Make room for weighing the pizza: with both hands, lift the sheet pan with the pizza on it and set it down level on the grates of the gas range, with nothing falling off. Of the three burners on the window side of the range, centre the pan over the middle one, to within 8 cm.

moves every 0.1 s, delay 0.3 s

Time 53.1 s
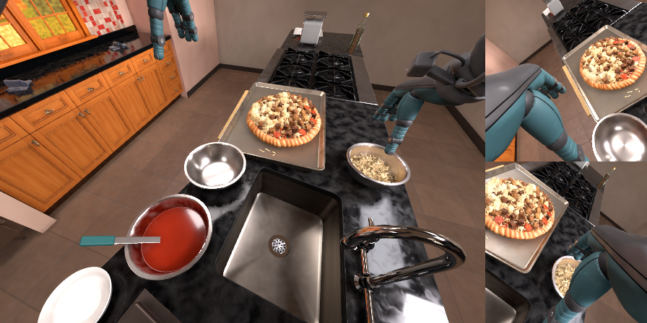C549 R577560323500600500532500595096t515488623i521606624m504606625r487607622e610559234 L467527349500600500469500405096t515512623i521394624m504394625r487393622e401534285 E519549

hold
R500499500 L500499500
R500496500e500496500 L500496500e500496500
R500492500e500492500 L500492500e500492500
R500489500e500488500 L500489500e500488500
R500486500e500486500 L500486500e500486500
R500482500e500482500 L500482500e500482500
R500478500e500479500 L500478500e501479500
R500476500e499477501 L500476500e502477500
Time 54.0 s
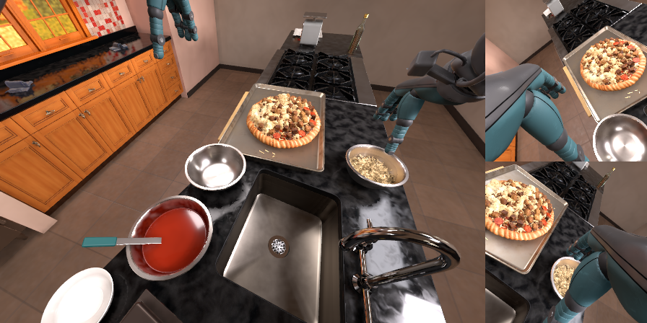C549 R577560323500600500532500595096t515488623i521606624m504606625r487607622e610559234 L467527349500600500469500405096t515512623i521394624m504394625r487393622e401534285 E519549

R500475500e499477501 L500475500e502477500
R500476500e499477501 L500477500e501478500
R500479500e500479500 L500479500e500479500
R500481500e500480500 L500480500e500480500
R500480500e500480500 L500479500e500479500
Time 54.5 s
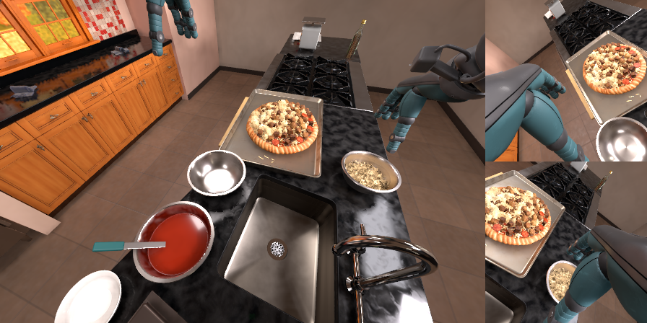C549 R577558323500600500532500595096t515488623i521606624m504606625r487607622e610558234 L467525349500600500469500405096t515512623i521394624m504394625r487393622e402533285 E519549

R500478500e500479500 L500479500e500479500
R500479500e500479500 L500480500e500479500
R500481500e500480500 L500481500e499480500
R500480500e500479500 L500479500e500479500
R500479500e500479500 L500478500e500479500
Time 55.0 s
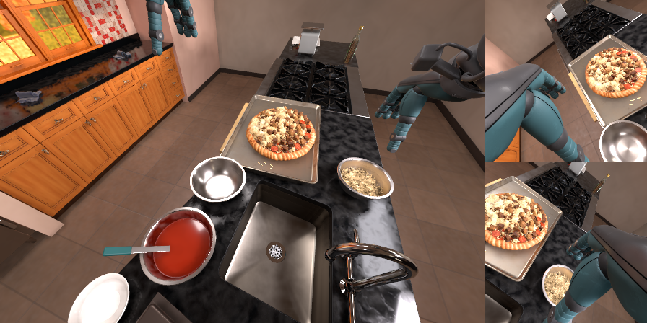C549 R577558323500600500532500595096t515488623i521606624m504606625r487607622e610558234 L467525349500600500469500405096t515512623i521394624m504394625r487393622e402533285 E519549

R500479500e500479500 L500479500e500479500
R500480500e500480500 L500480500e499480500
R500478500e500478500 L500479500e500479500
R500478500e500478500 L500478501e500479500
R500479500e500478500 L500479500e500479500
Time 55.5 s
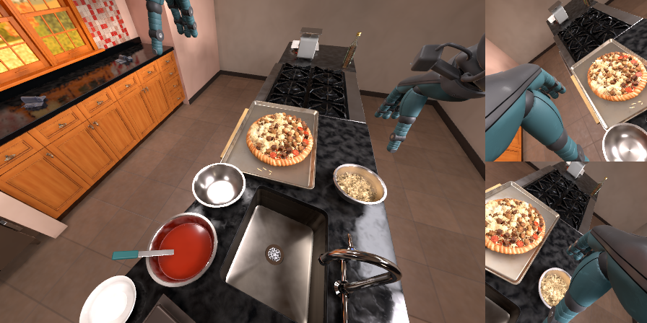C549 R577558323500600500532500595096t515488623i521606624m504606625r487607622e610558234 L467525349500600500469500405096t515512623i521394624m504394625r487393622e402533285 E519549

R500480500e500480500 L500480500e500479500
R500480500e500480500 L500480500e500480500
R500480500e500480500 L500479500e500480500
R500480500e500479500 L500480500e500480500
R500480500e500480500 L500480500e500480500
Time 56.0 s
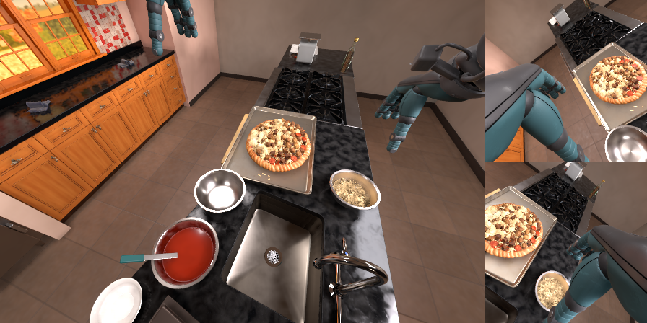C549 R577558323500600500532500595096t515488623i521606624m504606625r487607622e610558234 L467525349500600500469500405096t515512623i521394624m504394625r487393622e402533285 E519549

R500480500e500480500 L500480500e499480500
R500479500e500479500 L500479500e500479500
R500479500e500479500 L500480500e499479500
R500479500e500479500 L500479500e500479500
R500479500e500479500 L500478500e500479500
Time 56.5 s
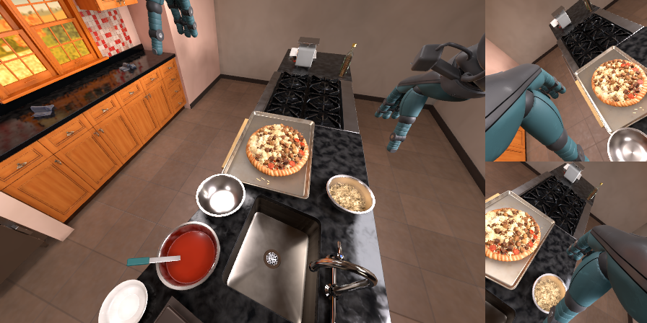C549 R577558323500600500532500595096t515488623i521606624m504606625r487607622e610558234 L467525349500600500469500405096t515512623i521394624m504394625r487393622e402533285 E519549

R500479500e500479500 L500479500e500479500
R500479500e500479500 L500480500e499479500
R500479500e500478500 L500479500e499479500
R500477500e500477500 L500477500e500478500
R500477500e500477500 L500477500e500477500
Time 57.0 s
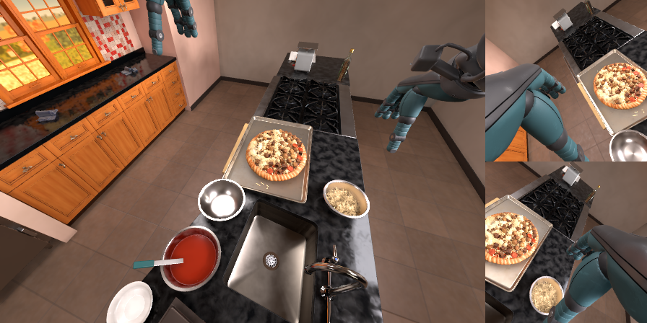C549 R577558323500600500532500595096t515488623i521606624m504606625r487607622e610558234 L467525349500600500469500405096t515512623i521394624m504394625r487393622e402533285 E519549

R500477500e500478500 L500477500e500477500
R500478500e500478500 L500478500e500478500
R500480500e500479500 L500480500e499479500
R500483500e501480499 L500483500e498480500
R500486500e501483499 L500486500e497483500
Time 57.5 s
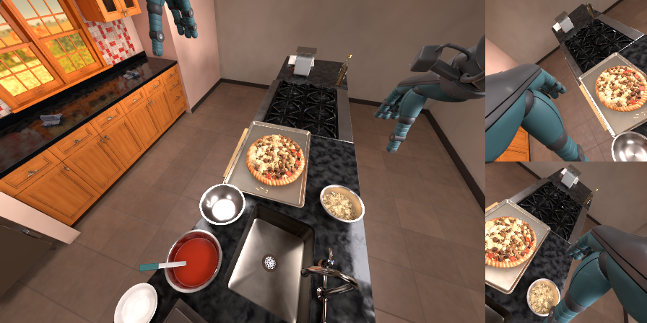C549 R577558323500600500532500595096t515488623i521606624m504606625r487607622e610558234 L467525349500600500469500405096t515512623i521394624m504394625r487393622e402533285 E519549

R500490500e501488500 L500490500e498488500
R500494500 L500494500e499493500
R500497500
L500498500
hold
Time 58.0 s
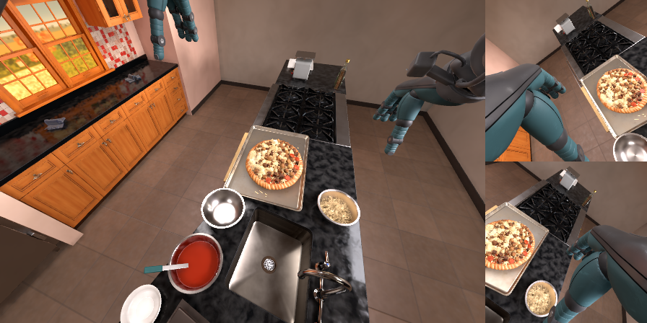C549 R577560323500600500532500595096t515488623i521606624m504606625r487607622e610559234 L467527349500600500469500405096t515512623i521394624m504394625r487393622e401534285 E519549

hold
hold
hold
B504500498
B510500495
B518500492
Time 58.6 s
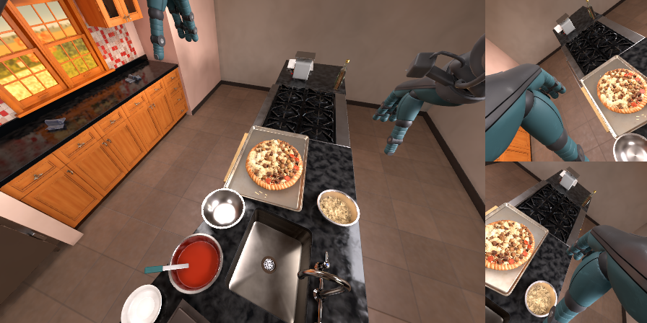C549 R577560323500600500532500595096t515488623i521606624m504606625r487607622e610559234 L467527349500600500469500405096t515512623i521394624m504394625r487393622e401534285 E519549

B525500489
B531500486
B538501483
B544502480
B550502477
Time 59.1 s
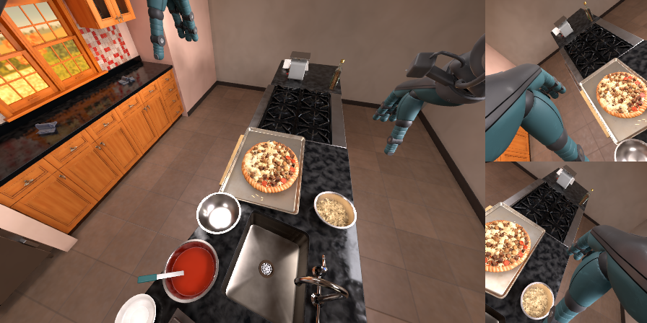C549 R577560323500600500532500595096t515488623i521606624m504606625r487607622e609559233 L467527349500600500469500405096t515512623i521394624m504394625r487393622e400534283 E519549

B555503474
B560505472
B564506471
B567508470
B570510468
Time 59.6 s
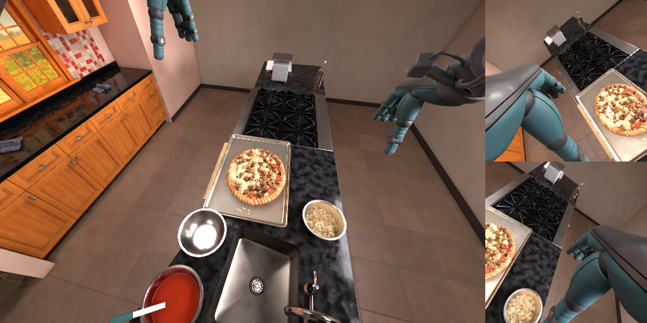C549 R577560323500600500532500595096t515488623i521606624m504606625r487607622e609559232 L467527349500600500469500405096t515512623i521394624m504394625r487393622e399534281 E519549

B573512467
B574513466
B574516466
B574518465
B573519466
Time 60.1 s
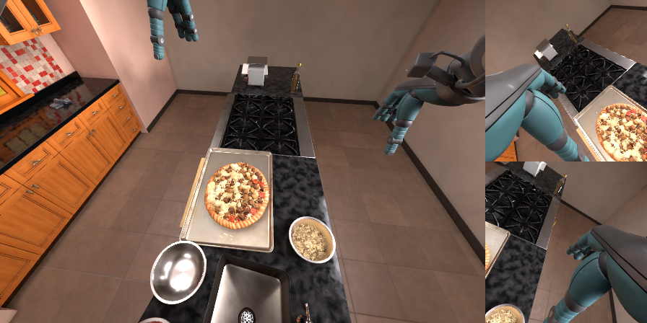C549 R577560323500600501532500595096t515488623i521606624m504606625r487607622e609559231 L467527349500600500469500405096t515512623i521394624m504394625r487393622e399534280 E519549

B572520467
B569522468
B566523468
B562523470
B557523472
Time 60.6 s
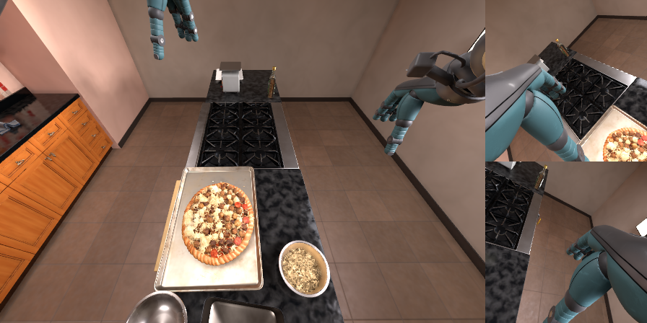C549 R577560323500600500532500595096t515488623i521606624m504606625r487607622e610559231 L467527349500600500469500405096t515512623i521394624m504394625r487393622e400534280 E519549

B552522474
B547521476
B542520479
B536518482
B531515484
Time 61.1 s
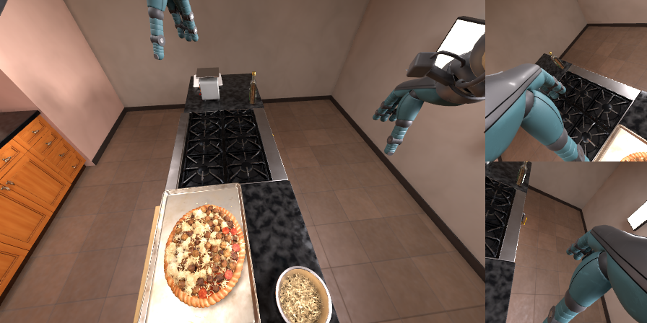C549 R577560323500600500532500595096t515488623i521606624m504606625r487607622e610559232 L467527349500600500469500405096t515512623i521394624m504394625r487393622e400534282 E519549

B524512487
B518510490
B511506494
B506503497
hold
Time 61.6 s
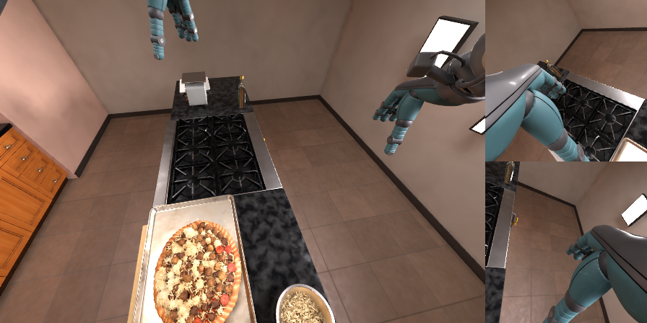C549 R577560323500600500532500595096t515488623i521606624m504606625r487607622e610559233 L467527349500600500469500405096t515512623i521394624m504394625r487393622e401534284 E519549

hold
hold
hold
E501500
E514504
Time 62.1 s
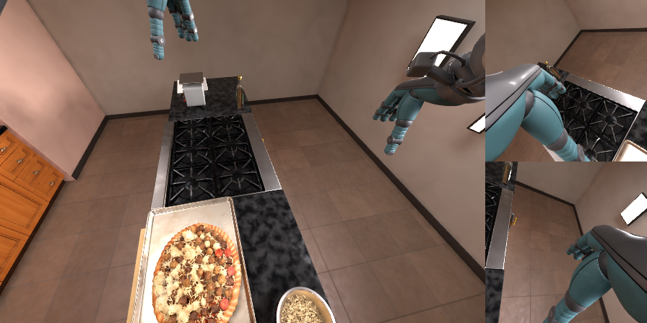C549 R577560323500600500532500595096t515488623i521606624m504606625r487607622e610559234 L467527349500600500469500405096t515512623i521394624m504394625r487393622e401534285 E519549

E542513
E576524
E604532
E615536
E605532
E575524
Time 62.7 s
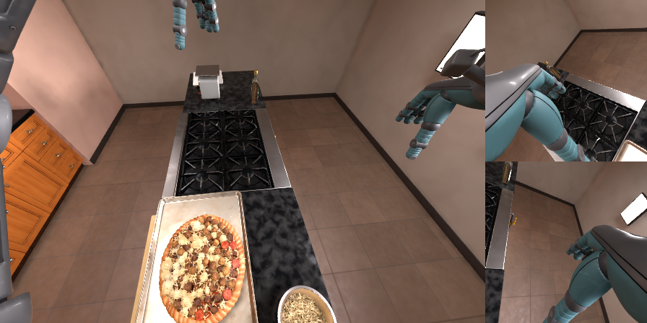C551 R589559313500600500544500590096t515488623i521606624m504606625r487607622e610558220 L483526353500600500457500410096t515512623i521394624m504394625r487393622e409533298 E526551

hold
hold
hold
hold
hold
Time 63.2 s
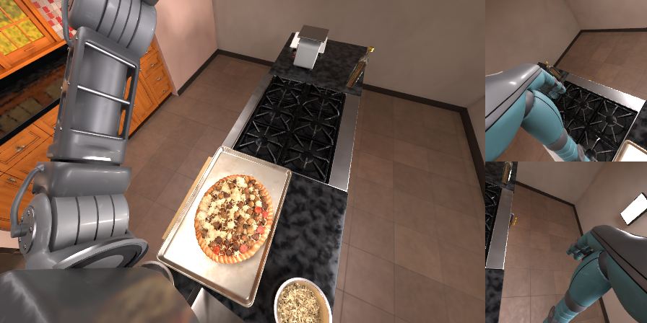C560 R617556265500600500581500559096t515488623i521606624m504606625r487607622e593555173 L542523349500600499420500440096t515512623i521394624m504394625r487393622e451530334 E554560

hold
Lt504500500i500501500m500501500r500501500
Lt521488500m500515501r500510501
Lt520478502i501515504m500518501r499518503
Lt515478500i500518503m500518500r499518502
Lt509481498i500514502m500516499r500518501
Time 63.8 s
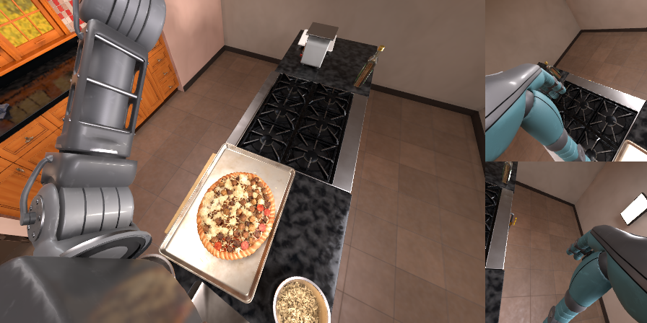C560 R618556263500600500582500558096t515488623i521606624m504606625r487607622e592555171 L544523348500600499419500441096t518511623i521395624m504395625r488394622e453530336 E555560

Lt506489498m500514499r501513499
Lt505495499i500507500r501509498
Lt506498499i500508500m500505500r500506498
Lt508499498i500507499
Lt509499497i500504499
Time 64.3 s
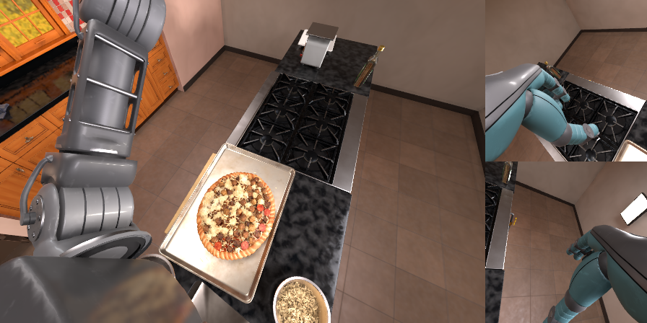C560 R618556263500600500582500558096t515488623i521606624m504606625r487607622e592555171 L544523348500600499419500441050t541483623i521413628m504423625r487421623e453530336 E555560

Lt510500497i500504499
Lt511500496i500505499
Lt511499496
Rt513505501m500492500r500494500 Lt509499496i500502499
Rt521514501i501495501m500482501r500485502
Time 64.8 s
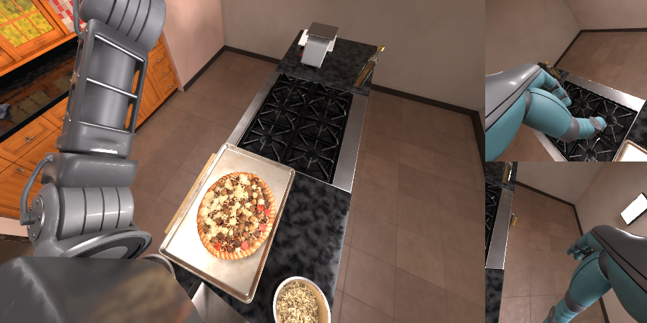C560 R618556263500600500582500558096t515488623i521606624m504606625r487607622e592555171 L544523348500600499419500441042t554482619i521424626m504426625r487426622e453530336 E555560

Rt519521501i501487504m500482501r499482503
Rt513521499i500486503m500484500r500482501
Rt508517498i500488502m500485499r500485500
Rt506509498i500499500m500488499r500489499
Rt506504499i500507499r500492498
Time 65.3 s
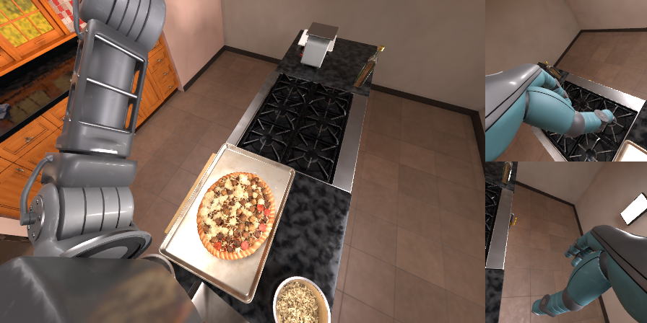C560 R618556263500600500582500558073t536505625i522597627m504588626r487590624e592555171 L544523348500600499419500441039t565481615i521427625m504426625r487426622e453530336 E555560

Rt507501498i500508499m500497500
Rt509501497
Rt510501496i501500500
Rt511501496i500499500
Rt511501496i500498500
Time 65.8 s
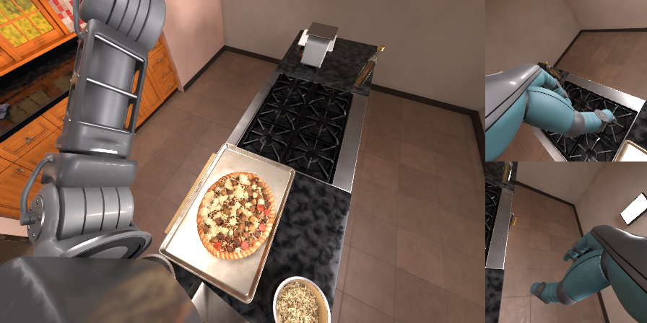C560 R618556263500600500582500558051t547518622i522593628m504574625r487574622e592555171 L544523348500600499419500441039t565481615i521427625m504426625r487426622e453530336 E555560

Rt510501496i500497500
R499500500i500495500
R496503499500502500500i500494500 L499503501
R490506497500505500500i500494500 L497508503500499500500
R481513493500511500500i499494500 L494516507500498500500
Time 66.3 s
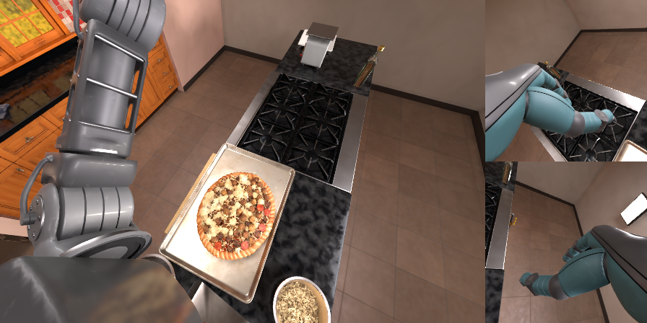C560 R618556263500600500582500558048t564519615i522590628m504574625r487574622e592555171 L544523348500600499419500441039t565481615i521427625m504426625r487426622e453530336 E555560

R472518490500516501500i499495499 L492523510500497501500
R461525488499520501500i500496499e499492492 L489532514499496501500
R453531486499524501500i500496499e496478490 L487539516499495501500
R450535484499526501500i500495499e494470491 L485544518499495501500
R449537484500526501500i500495499e492469498 L485546518499495501500
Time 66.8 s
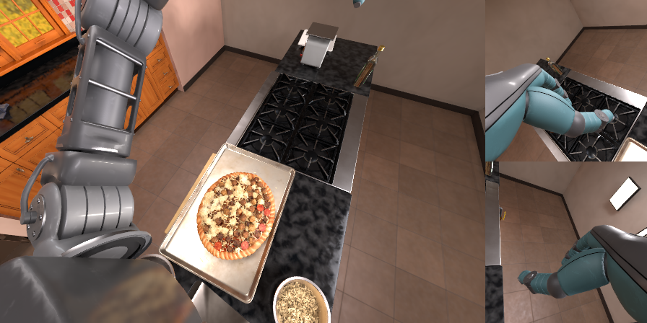C560 R608562260499600501591500542042t566520614i521580627m504574625r487574622e592557169 L542530352499600500421499439039t565481615i521427625m504426625r487426622e449534338 E555560

R449537484500526501500i500497499e490466504 L485547518499495501500
R449539483500526502500e486464512 L486548517499495501500
R450539484500526502500e483462517 L486549517499495501500
R451540484500526502500e480463524 L486550517499495501500
R452540485500525501500e475461529 L486551517499495500500
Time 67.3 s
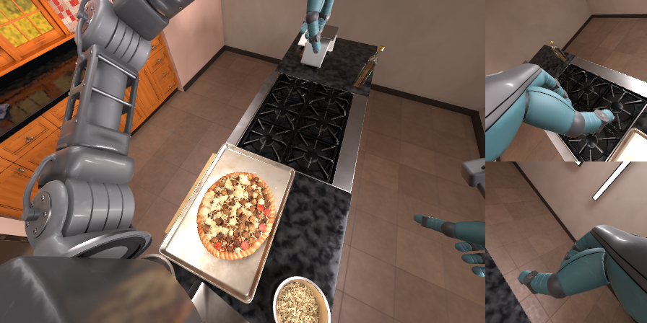C560 R582581252499600500600501498039t566520614i521574626m504574625r487574622e589543166 L534554361498600498427497432039t565481615i521427625m504426625r487426622e437545343 E555560

R453541485500525501500e475468534 L486552517500495500500
R453543485500525501500e483487538 L486554516500495501500
R453544485501525501500e491504540 L487554516499495501500
R454545485501524501500e495515541 L487555516499495501500
R455545486501524501500e499525541 L487556516499495500500
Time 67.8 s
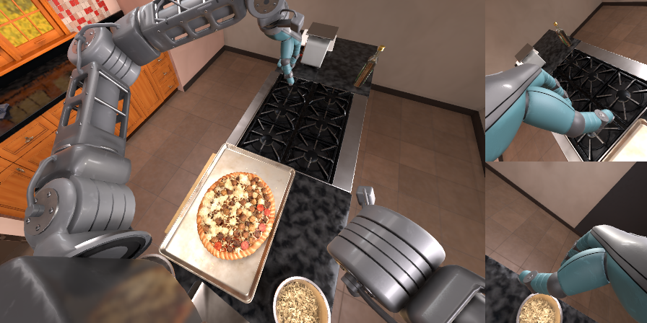C560 R557602244497600502589504455039t566519614i521574626m504574625r487574622e578524179 L527580369497600497433496426039t565481615i521427625m504426625r487426622e425556344 E555560

R456546486501524501500 L487558515499495500500
R456547486501524501500 L487559515499495500500
R457548487501524501500 L488560514500496501500
R458549488501523501500 L489561514500495501500
R460550487501523501500e494541530 L489562514499495500500
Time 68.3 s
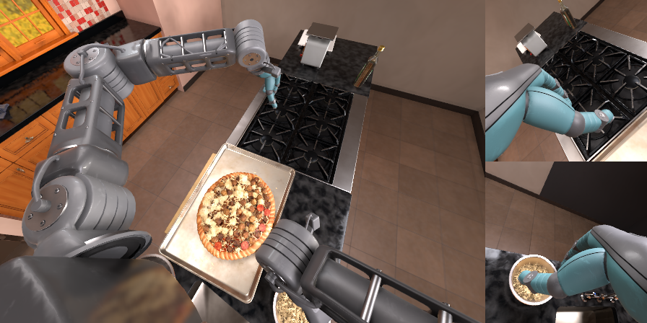C560 R533626236497600505562505421039t566519614i521574626m504574625r487574622e575532200 L520609377497600494440493420039t565481615i521427625m504426625r487426622e417564343 E555560

R461550487502523501500e503561520 L489563514499495500500
R462551488502523501500e509582509 L489564513500496500500e507509502
R463551490501523501500e508593497 L490564512500496500500e511509504
R466551490501523501500e503594486 L490564512499495500500
R468551490502523500500e496586480 L491564511499495500500
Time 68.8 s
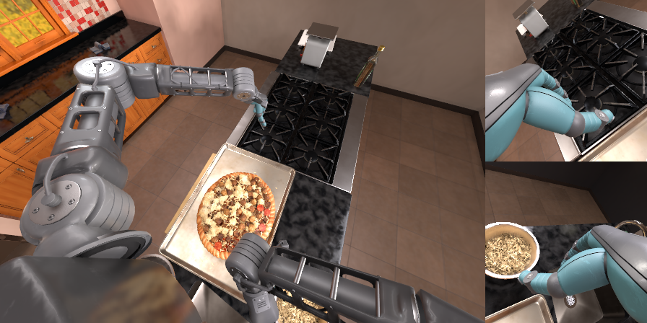C560 R512652230498600508525508403039t566519614i521574626m504574625r487574622e571554217 L514641384496600493447492415039t565481615i521427625m504426625r487426622e416571343 E555560

R469551490502522500500e490577476 L492564510500496500500
R471549491501521500500e486569472 L492562509500496500500
R476545492501518500500e485556472 L493556508500496501500
R480539494501516500500e485545474 L495548507500497500500
R485531496501513500500e488531480 L497538505500498500500
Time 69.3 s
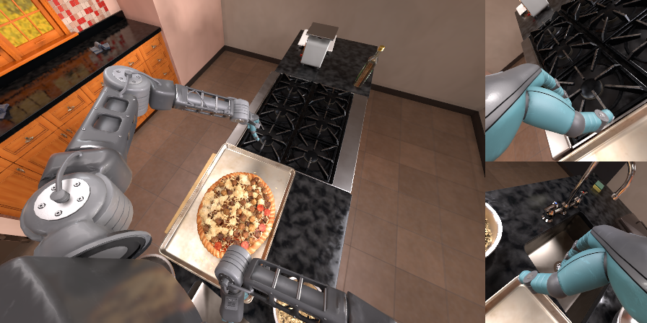C560 R495679225502600509484509402039t566519614i521574626m504574625r487574622e571599211 L509675390496600491454490412039t565481615i521427625m504426625r487426622e425577345 E555560

R488524497501510501500 L496531503500498500500
R493516498501506501500 L499520503500498500500
R496510499501504500500 L499512502
R498504499 L500505502
hold
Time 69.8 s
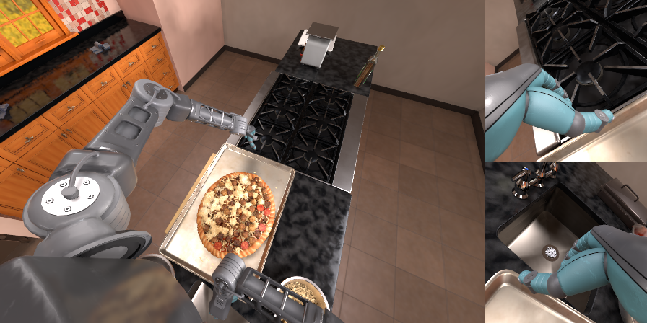C560 R487697222504599509461510408039t566519614i521574626m504574625r487574622e564620200 L506697393496599490458489410039t565481615i521427625m504426625r487426622e435587345 E555560

R500500500 L500500500
hold
R500501500 L500500500
R501504501e498504497 L499504500
R501510501501500500500e496509492 L499510499499500501500
R502518501502500499500e493514488 L498519498498500501500
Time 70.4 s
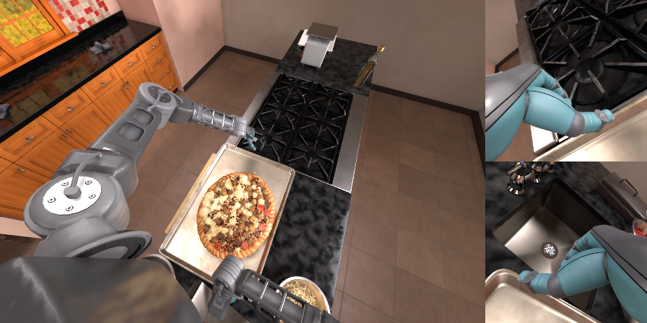C560 R486698221504599510459511409039t566519614i521574626m504574625r487574622e563621199 L506699393496599490459489409039t565481615i521427625m504426625r487426622e436589344 E555560

R502526501503500498500e492514489 L499526498497500501500
R502530501504500498500e489517486 L498530498496500502500
R501531502504500499500e488517486 L499530498496499502500
R501528503 L499528497
R502524504 L498524496
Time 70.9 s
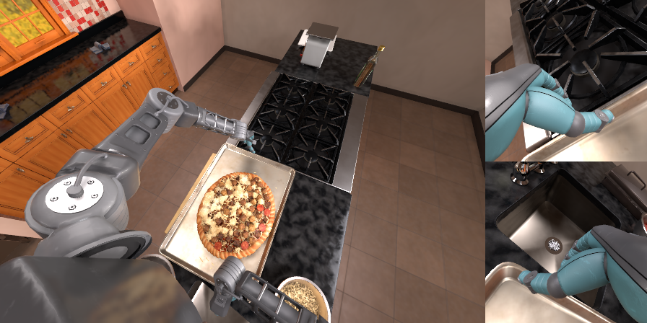C560 R487707222506599513459514410039t566519614i521574626m504574625r487574622e561626195 L506707393494599487459486410039t565481615i521427625m504426625r487426622e440593343 E555560

R502519504 L498518497
R502515504 L498514496
R501510503 L499510497
R501506502 L500506498
hold
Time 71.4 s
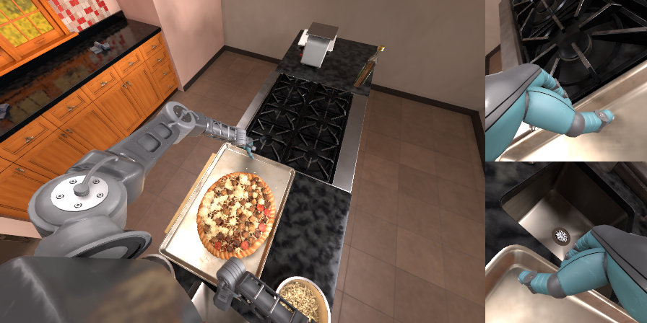C560 R488720224507599515459517410039t566519614i521574626m504574625r487574622e556632192 L505719391493598484460482410039t565481615i521427625m504426625r487426622e448601340 E555560

hold
hold
Lt497485501i500508501m500509501r500510500
Lt495476500i500517496m500516494r500516495
Lt494476499i500517496m500516494r500516495
Lt496484498i500516494m501515492r501515494
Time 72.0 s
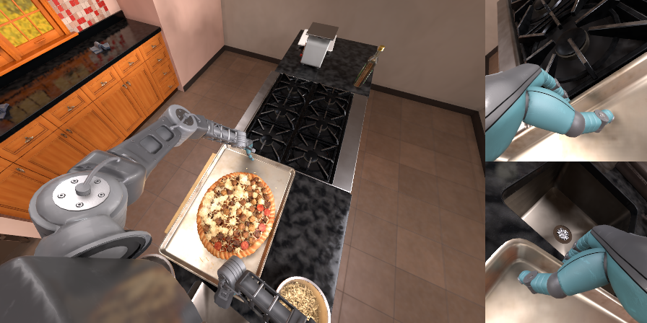C560 R488722225507599516459517410039t566519614i521574626m504574625r487574622e555632192 L505722390493598484460483410039t565480615i521427625m504427625r487426622e449603339 E555560

Lt498491499i499515493m501514492r502514492
Lt496487497i499515492m501514491r502514492
L499500499500500500500t494481494i499515492m500513491r502514492
Lt492476491i498515492r502513491
Lt489470488r501513491
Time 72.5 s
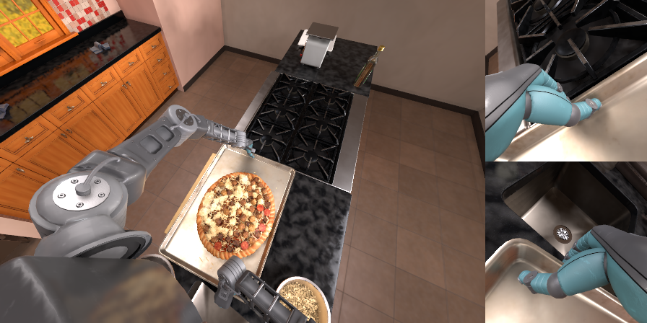C560 R488722225507599516459517410039t566519614i521574626m504574625r487574622e555632192 L505722390493598484460483410000t561459616i521446621m505446619r488445616e449603339 E555560

Lt487466485i493515491
L501499498t485465483r498513492
hold
hold
Rt498507501i500494500m500493500r500492500
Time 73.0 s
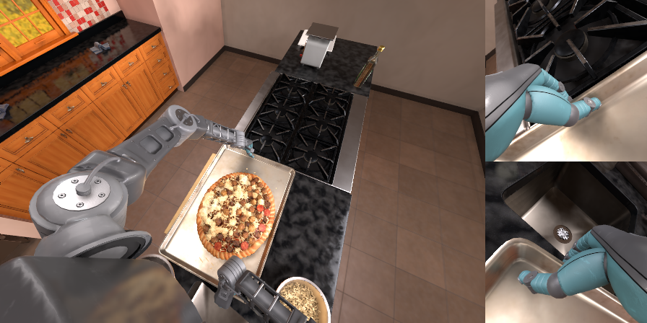C560 R488722225507599516459517410039t566519614i521574626m504574625r487574622e555632192 L504722390494599484457483411000t560457615i521447621m506447618r491447615e448604339 E555560

Rt495521501i501492501m500490500r499488499
Rt494524500i501483496m500484494r500484495
Rt495521498i500483495m500484493r501484494
Ri499484494m501485492r502485493
Rt498508498i498485492m501486491r502486492
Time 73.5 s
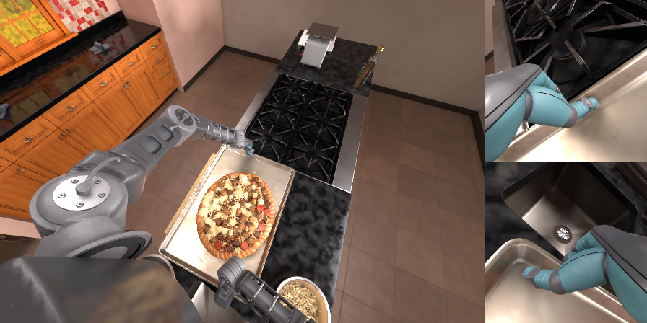C560 R489722225507599516459517410019t563532616i522567626m504566625r487565621e555632192 L505722390494599484456483412000t558456615i518446621m506446618r486447615e448604339 E555560

Rt496513496i498485492m501486490r502486492
Rt494519494i499485492m501487491r502486491
R501498503501501500500t491525491i500486492m501487490
Rt489531488i498486492r502487491
Rt488533486i495486491
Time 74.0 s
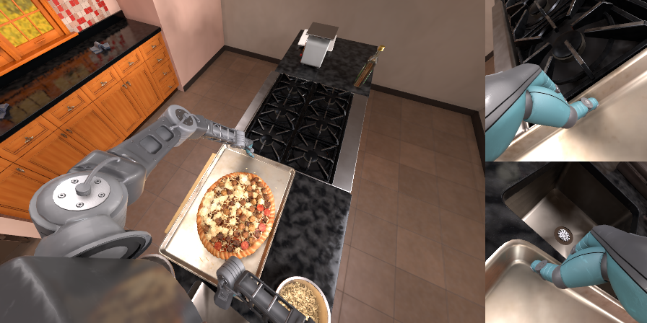C560 R488722224508599515461517410000t560540616i520552621m504553618r488553616e554633193 L505722390494599484455483412000t558456615i518446621m506446618r486447615e448603339 E555560

hold
hold
L498498500
R501496503501504503500 L498497500
R501495503 L498495500501495503500
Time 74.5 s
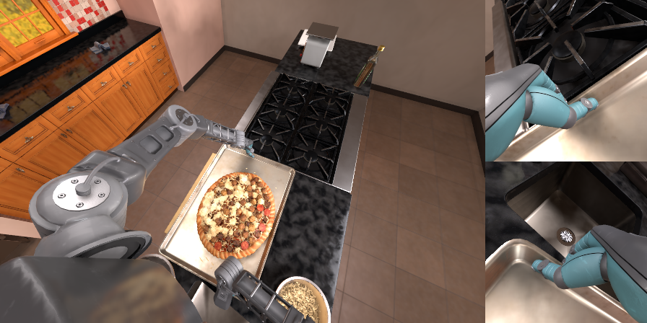C560 R488722224509598515463517409000t560542616i521552620m504552618r487552615e553633194 L505722390494599484456483412000t558456615i518446621m506446618r486447615e448604339 E555560

R501493503 L499493501
R500490504502505504500 L500489501
R500487504 L502485502501495502500
R499484506502504504500 L504482503502495502500
R499481508502504504500t498508497 L506478506502496502500
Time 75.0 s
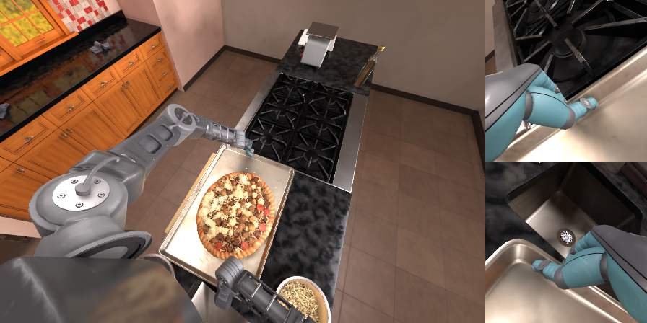C560 R489722223508599515464517408000t559542616i521553621m504553618r487552616e554632194 L504721389492598484456482412000t557455615i518445621m506446619r486446616e448603339 E555560

R499479510t498509497 L506477508
R499480509t497511496 L506469508
R498473508t496517495 L506473507t500498500
R497474508t494522493 L507478507t501500501
Rt492526491 Lt501501501e501492503
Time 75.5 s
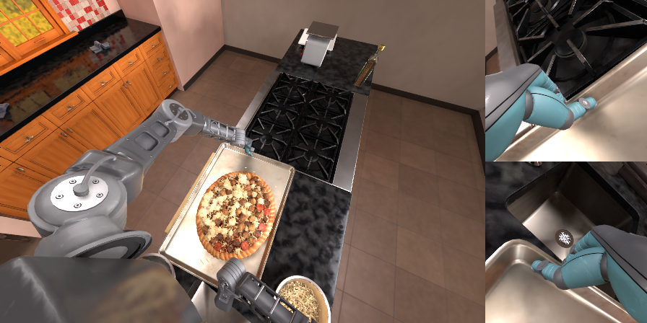C560 R489719223507598516462517409000t560541616i521553621m504553619r487554617e556631192 L503718389490598484457481412000t556454615i518444622m506444619r486445617e445600341 E555560

Lt500497500
Lt499492497
Lt497486495
hold
L505487505
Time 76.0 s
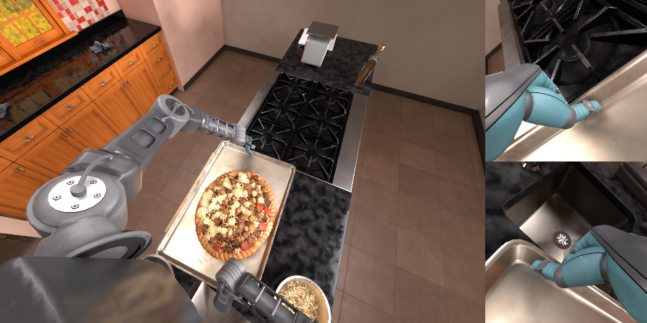C560 R489715222507598516462517409000t559542616i521554621m504554619r487554617e558630192 L503714389491598483459481411000t558460617i518448621m506447618r486448617e444597342 E555560

R499486509 L505485505t497487496
R499483509 L505483505t495482494
R499478509 L506479505502498501500t493477491
R498475509 L506477505t491473489
R498474509 L505475506t490471488
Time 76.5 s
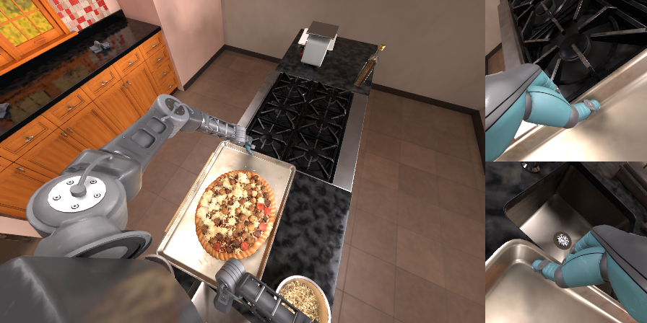C560 R489715222507598516463517409000t559542616i521554621m504554619r487554617e558630193 L503714389491598483458481411000t558459616i518447621m506447618r486447617e444597342 E555560

R497475509500504504500 L505475506
R496477509 L506477506502498501500
R495480509 L506480506
R494483508501505504500 L506483506
R494486508 L506485506503498501500
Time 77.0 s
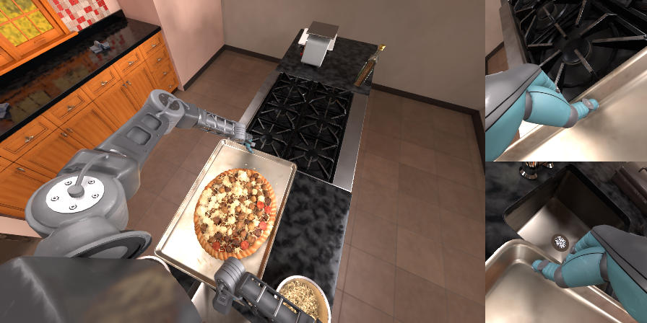C560 R489709223507599515463517409000t559542616i521554621m504554619r487554617e559629193 L503709389491598483458480412000t557457616i518446621m506446619r486446617e441594343 E555560

R494487508
R495488509
L506486506502497501500
R497487508
hold
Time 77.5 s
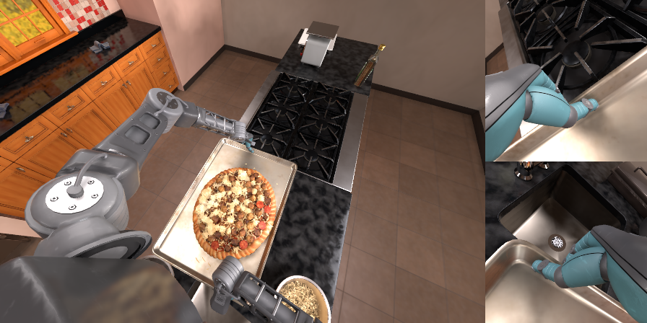C560 R487707223507599515461517409000t559542616i521554621m504554619r487554617e559629194 L504707389490598483456480412000t557457616i518446621m506446619r486446617e440593343 E555560

hold
L506486506
hold
hold
hold
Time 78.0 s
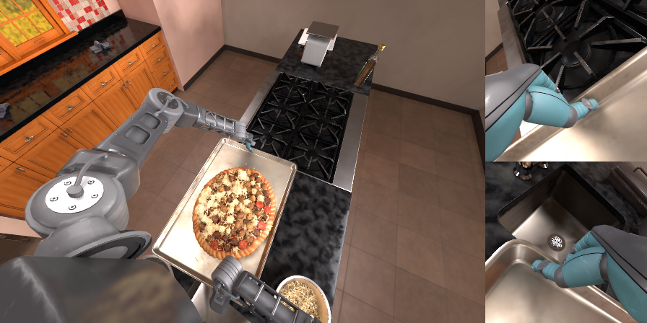C560 R486707223507599515461517409000t559542616i521554621m504554619r487554617e559629194 L504707389490598483456480412000t557457616i518446621m506446619r486446617e440593343 E555560

hold
B502501500
B506504500
B512507500
B518510500
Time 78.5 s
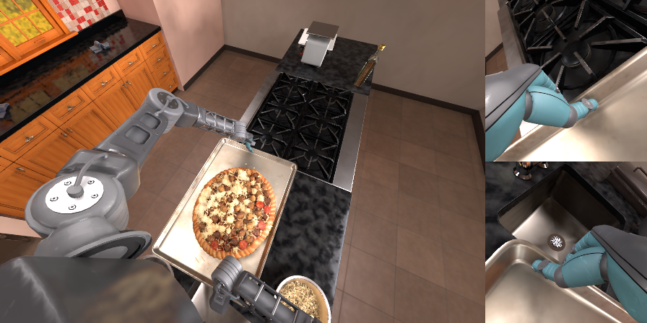C560 R486707223507599515461517409000t559542616i521554621m504554619r487554617e559629194 L504708389490598483456480412000t557457616i518446621m506446619r486446617e440593343 E555560

B524513500
B529516500
B534519500
B538522500
B543524500
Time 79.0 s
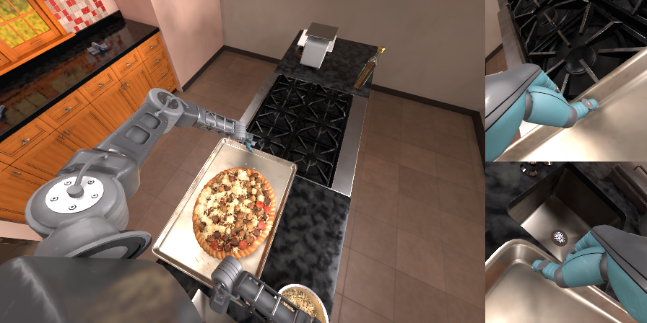C560 R486707223507599515461516409000t559542616i521554621m504554619r487554617e558629192 L504708389490598483456480412000t557457616i518446621m506446619r486446617e439593342 E555560

B547526500
B550529500
B554531500
R497487509 B557532500
B560534500
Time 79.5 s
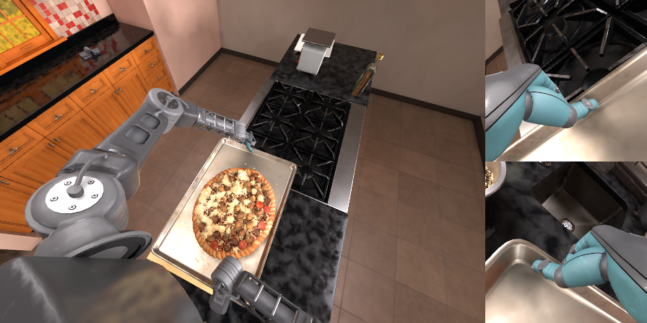C560 R486707223507599515461517409000t559542616i521554621m504554619r487554617e557629191 L504708389490598483456480412000t557457616i518446621m506446619r486446617e439593341 E555560

B562535500
B565536500
B566537500
B567538500
B567538500
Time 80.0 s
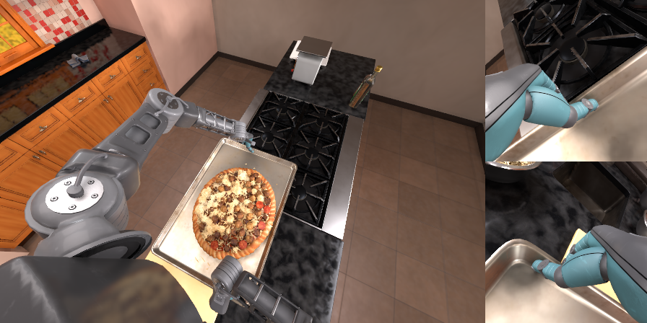C560 R486707223507599515461517409000t559542616i521554621m504554619r487554617e557629191 L504708389490598483456480412000t557457616i518446621m506446619r486446617e439593340 E555560

B567538500
B567538500
B566537500
B565536500
B563536500
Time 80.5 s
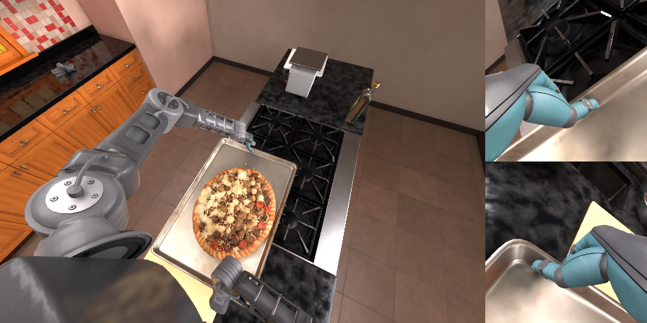C560 R486707223507599515461517409000t559542616i521554621m504554619r487554617e557629190 L504708389490598483456480412000t557457616i518446621m506446619r486446617e439593340 E555560

B561535500
B559533500
B556531500
B552530499
B549528500
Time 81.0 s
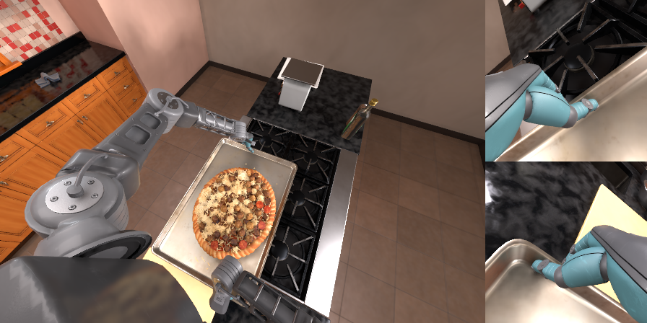C560 R486707223507599515461517409000t559542616i521554621m504554619r487554617e557629191 L504707389490598483456480412000t557457616i518446621m506446619r486446617e439593340 E555560

R497487507501504504500 B545525500
B540522500
B535520500
B531518500
B526515500
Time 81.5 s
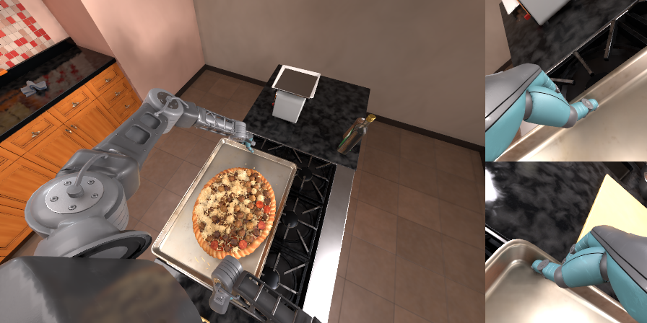C560 R486707224507599515461517409000t559542616i521554621m504554619r487554617e557629192 L504707389490598483456480412000t557457616i518446621m506446619r486446617e439593341 E555560

B521511500
B515508500
B510506500
hold
hold
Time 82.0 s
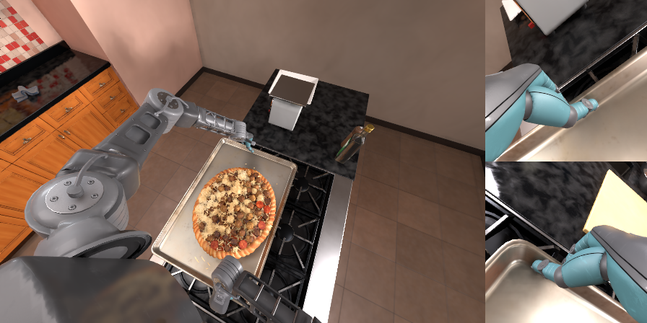C560 R486707224507599515461517409000t559542616i521554621m504554619r487554617e558629193 L504707389490598483456480412000t557457616i518446621m506446619r486446617e440593343 E555560

hold
hold
hold
hold
hold
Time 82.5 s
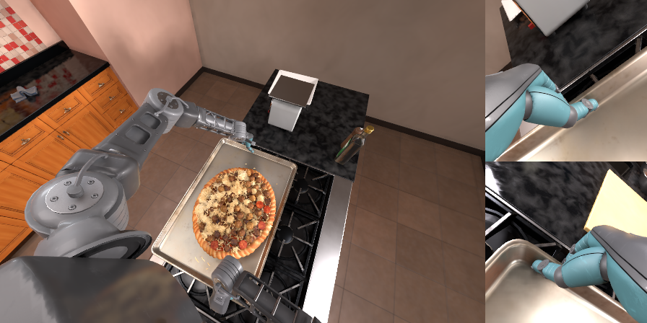C560 R486707223507599515461516409000t559542616i521554621m504554619r487554617e559629194 L504708389490598483456480412000t557457616i518446621m506446619r486446617e440593343 E555560

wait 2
R497488508
R496490508 L506488506
R494492508 L506491505503498501500
R494495508501505504500 L505494505
R493498508 L505497505
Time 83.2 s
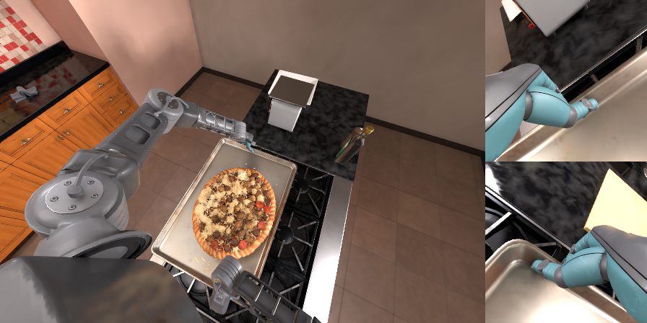C560 R486707223507599515461516409000t559542616i521554621m504554619r487554617e558629194 L504708389490598483456480412000t557457616i518446621m506446619r486446617e440593343 E555560

R494501508 L505499506
R494501508502504504500 L506499506
R495501508 L506499506503497501500
R496500508 L506498506
R497498509 L505496506
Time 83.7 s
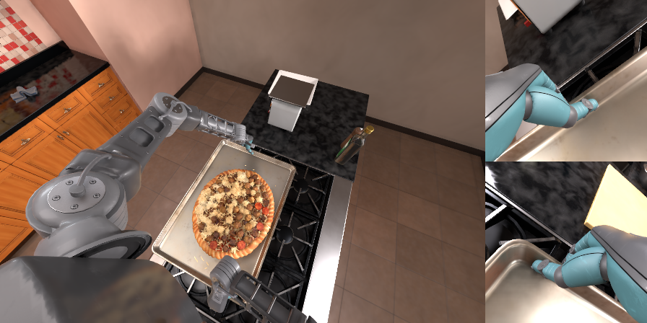C560 R484713223507599515460516410000t559542616i521554621m504554619r487554617e556631194 L504712389489598483455480413000t557457616i518446621m506446619r486446617e442596342 E555560

R497495508501504504500 L505495506502497501500
R497493509 L505493506
R497492509 L506491506
R498490509 L506489507
hold
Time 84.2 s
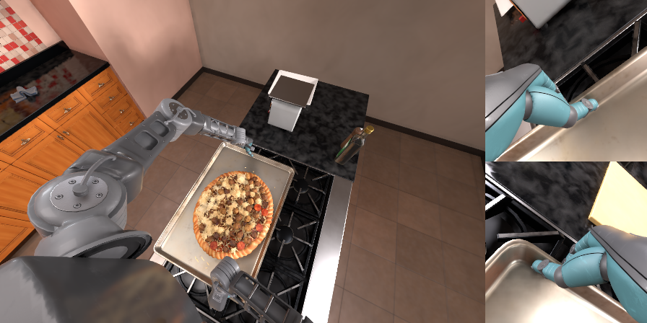C560 R483718223507599515459517410000t559542616i521554621m504554619r487554617e553633194 L503718389489598483455480413000t557457616i518446621m506446619r486446617e445599341 E555560

hold
Lt504504499i500499499m500495501r500496500
Lt516519494i498492500m501492500r500491500
Lt516518493m501492498r502492499
L503501505t515518492i498492499m502492498r503492498
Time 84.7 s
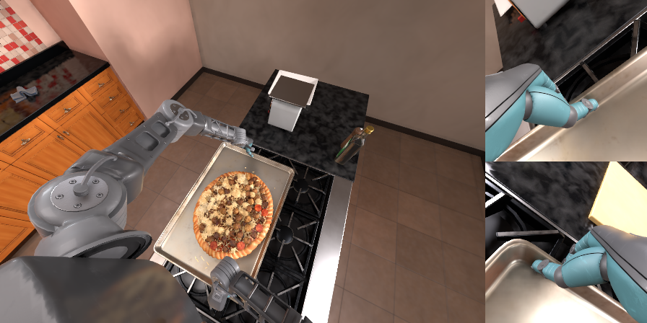C560 R483718223506599515459517410000t559542616i521554621m504554619r487554617e553633194 L504718389489598483454480413000t557457616i518446621m506446619r486446617e446600341 E555560

Lt506513497i498493499m503492498r503492498
Lt498507502i499489501m501488503r500487502
Lt493502505i501489503m499494504r499493503
Lt492499505i503495503m498500504r499499503
Li504499503m498501503r499501503
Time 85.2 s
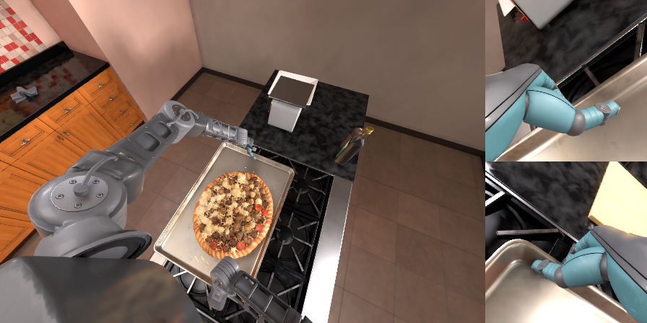C560 R483719224506599516459517410000t559542616i521554621m504554619r487554617e553633194 L505718390489598485457481412033t576481608i517434620m507430618r489430616e447601340 E555560

Li505500502m499500502
Li505499502
Li504496502m500499501
Rt504505496i500501500m500503501r500503500 Li500492502m500499502
Rt516484492i499508499m500508499r501509500 Li496487502
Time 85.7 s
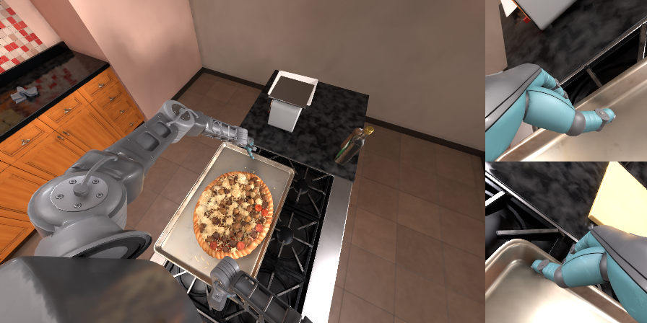C560 R483719224506599515459517410000t559542616i521554621m504554619r487554617e553633193 L505717390489598485457482411037t567481614i522431624m504426624r487425621e447600340 E555560

Rt514485493i498508500m501508499r502508499 Li495483501m500499502
R498502503t513483492i497508499m501508498r503508498 Li495495500m501497502
Rt502487499i498508498m501508498r503508497 Li499505499m501495502
Rt498493502i500508498m500509499r501508498 Li501508499m501493501
Rt493496505i502509502m499509504r498508502 Li502506499m500492500
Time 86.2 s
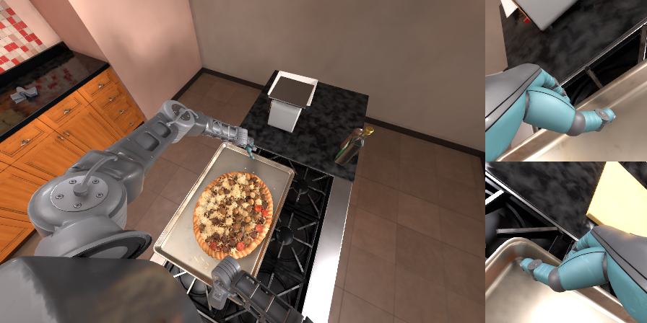C560 R483718225505598517457517411019t573530609i520564622m505564620r488567619e553633193 L505717391489598486457482411043t567481614i519417626m504428625r487426622e447601340 E555560

Rt493498505i502501503m499502504r497501503 Lm500491500
Rt494499503i501497502m499498503r498498503 Lm499491500
Rt497499502i500498502m500499503r499499503 Li500501500
Rt498499501m500501503 Lm498495502
Ri500502502 Lm499499503
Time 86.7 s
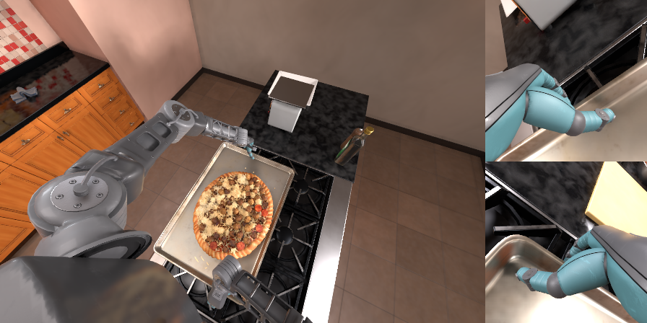C560 R482719225504599516456516412038t569520613i521573623m504574622r488575619e553633193 L505717390489598485457482411041t567481614i520425625m505425624r487426622e447601340 E555560

Lm499504503
R500499500 Lm501506503
R500496499 L498500498m501506502
R499492497 L499497499m502504501
R498486496 L500489502m502499499
R498480495 L502479505m501496498
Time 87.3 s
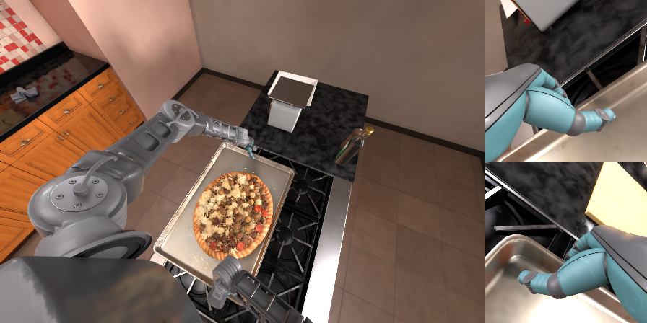C560 R483719225504599516456516412040t566519614i521574625m504574625r487575621e553633192 L505717391489598486457482411039t567481614i520426625m504427626r487426622e447600340 E555560

R498472495 L502470506t499500500m499496499e490480508
R498466495 L502466504i501500501e489477509
R499463497 L502463504
R499463497 L501462503
R500465498 L501465501
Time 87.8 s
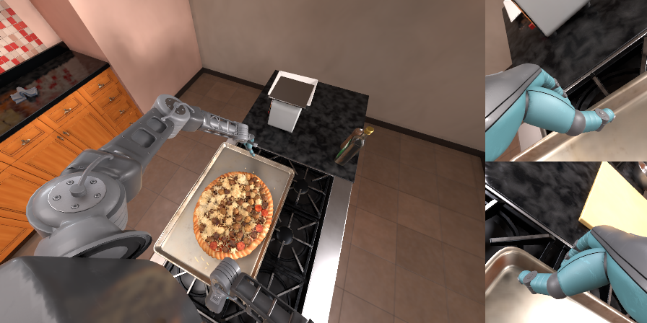C560 R482710223504599516456516412040t566519614i521574625m504574625r487575621e556631192 L506709392489598485457482411039t567480614i520426625m506427625r487426622e444595342 E555560

R500470499 L501469500
R500479499 L500478500
R500487500 L499487500
R500494500 L500494500
hold
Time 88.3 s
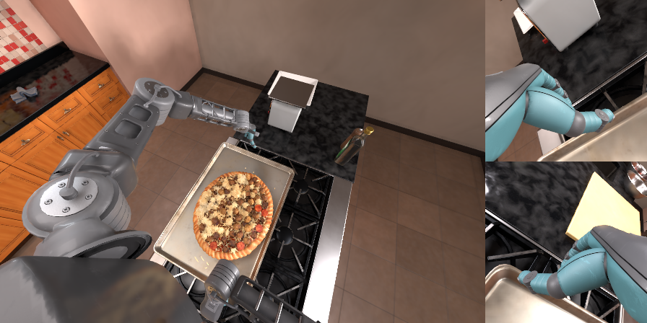C560 R481692222504599516456516412040t566519614i521574625m504574625r487575621e561627193 L506691393489598485457482411039t566480614i521426626m505427625r487426622e436585345 E555560

hold
hold
hold
hold
hold
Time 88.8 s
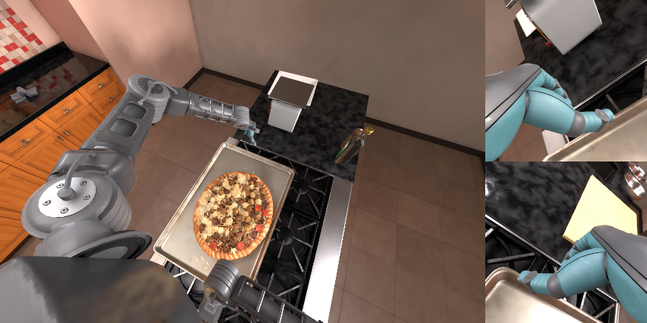C560 R481689222504599516456516412040t566519614i521574625m504574625r487575621e562626193 L506688393489598485457482412039t566480614i521426626m505427625r487426622e434584345 E555560

hold
hold
hold
hold
hold
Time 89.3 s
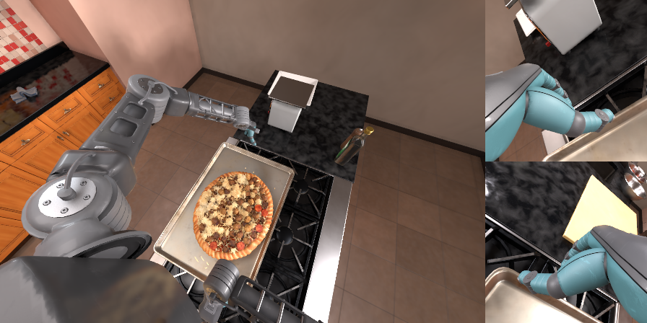C560 R481689222504599516456516412040t566519614i521574625m504574625r487575621e562626193 L506688393489598485457482412039t566480614i521426626m505427625r487426622e434584345 E555560

done
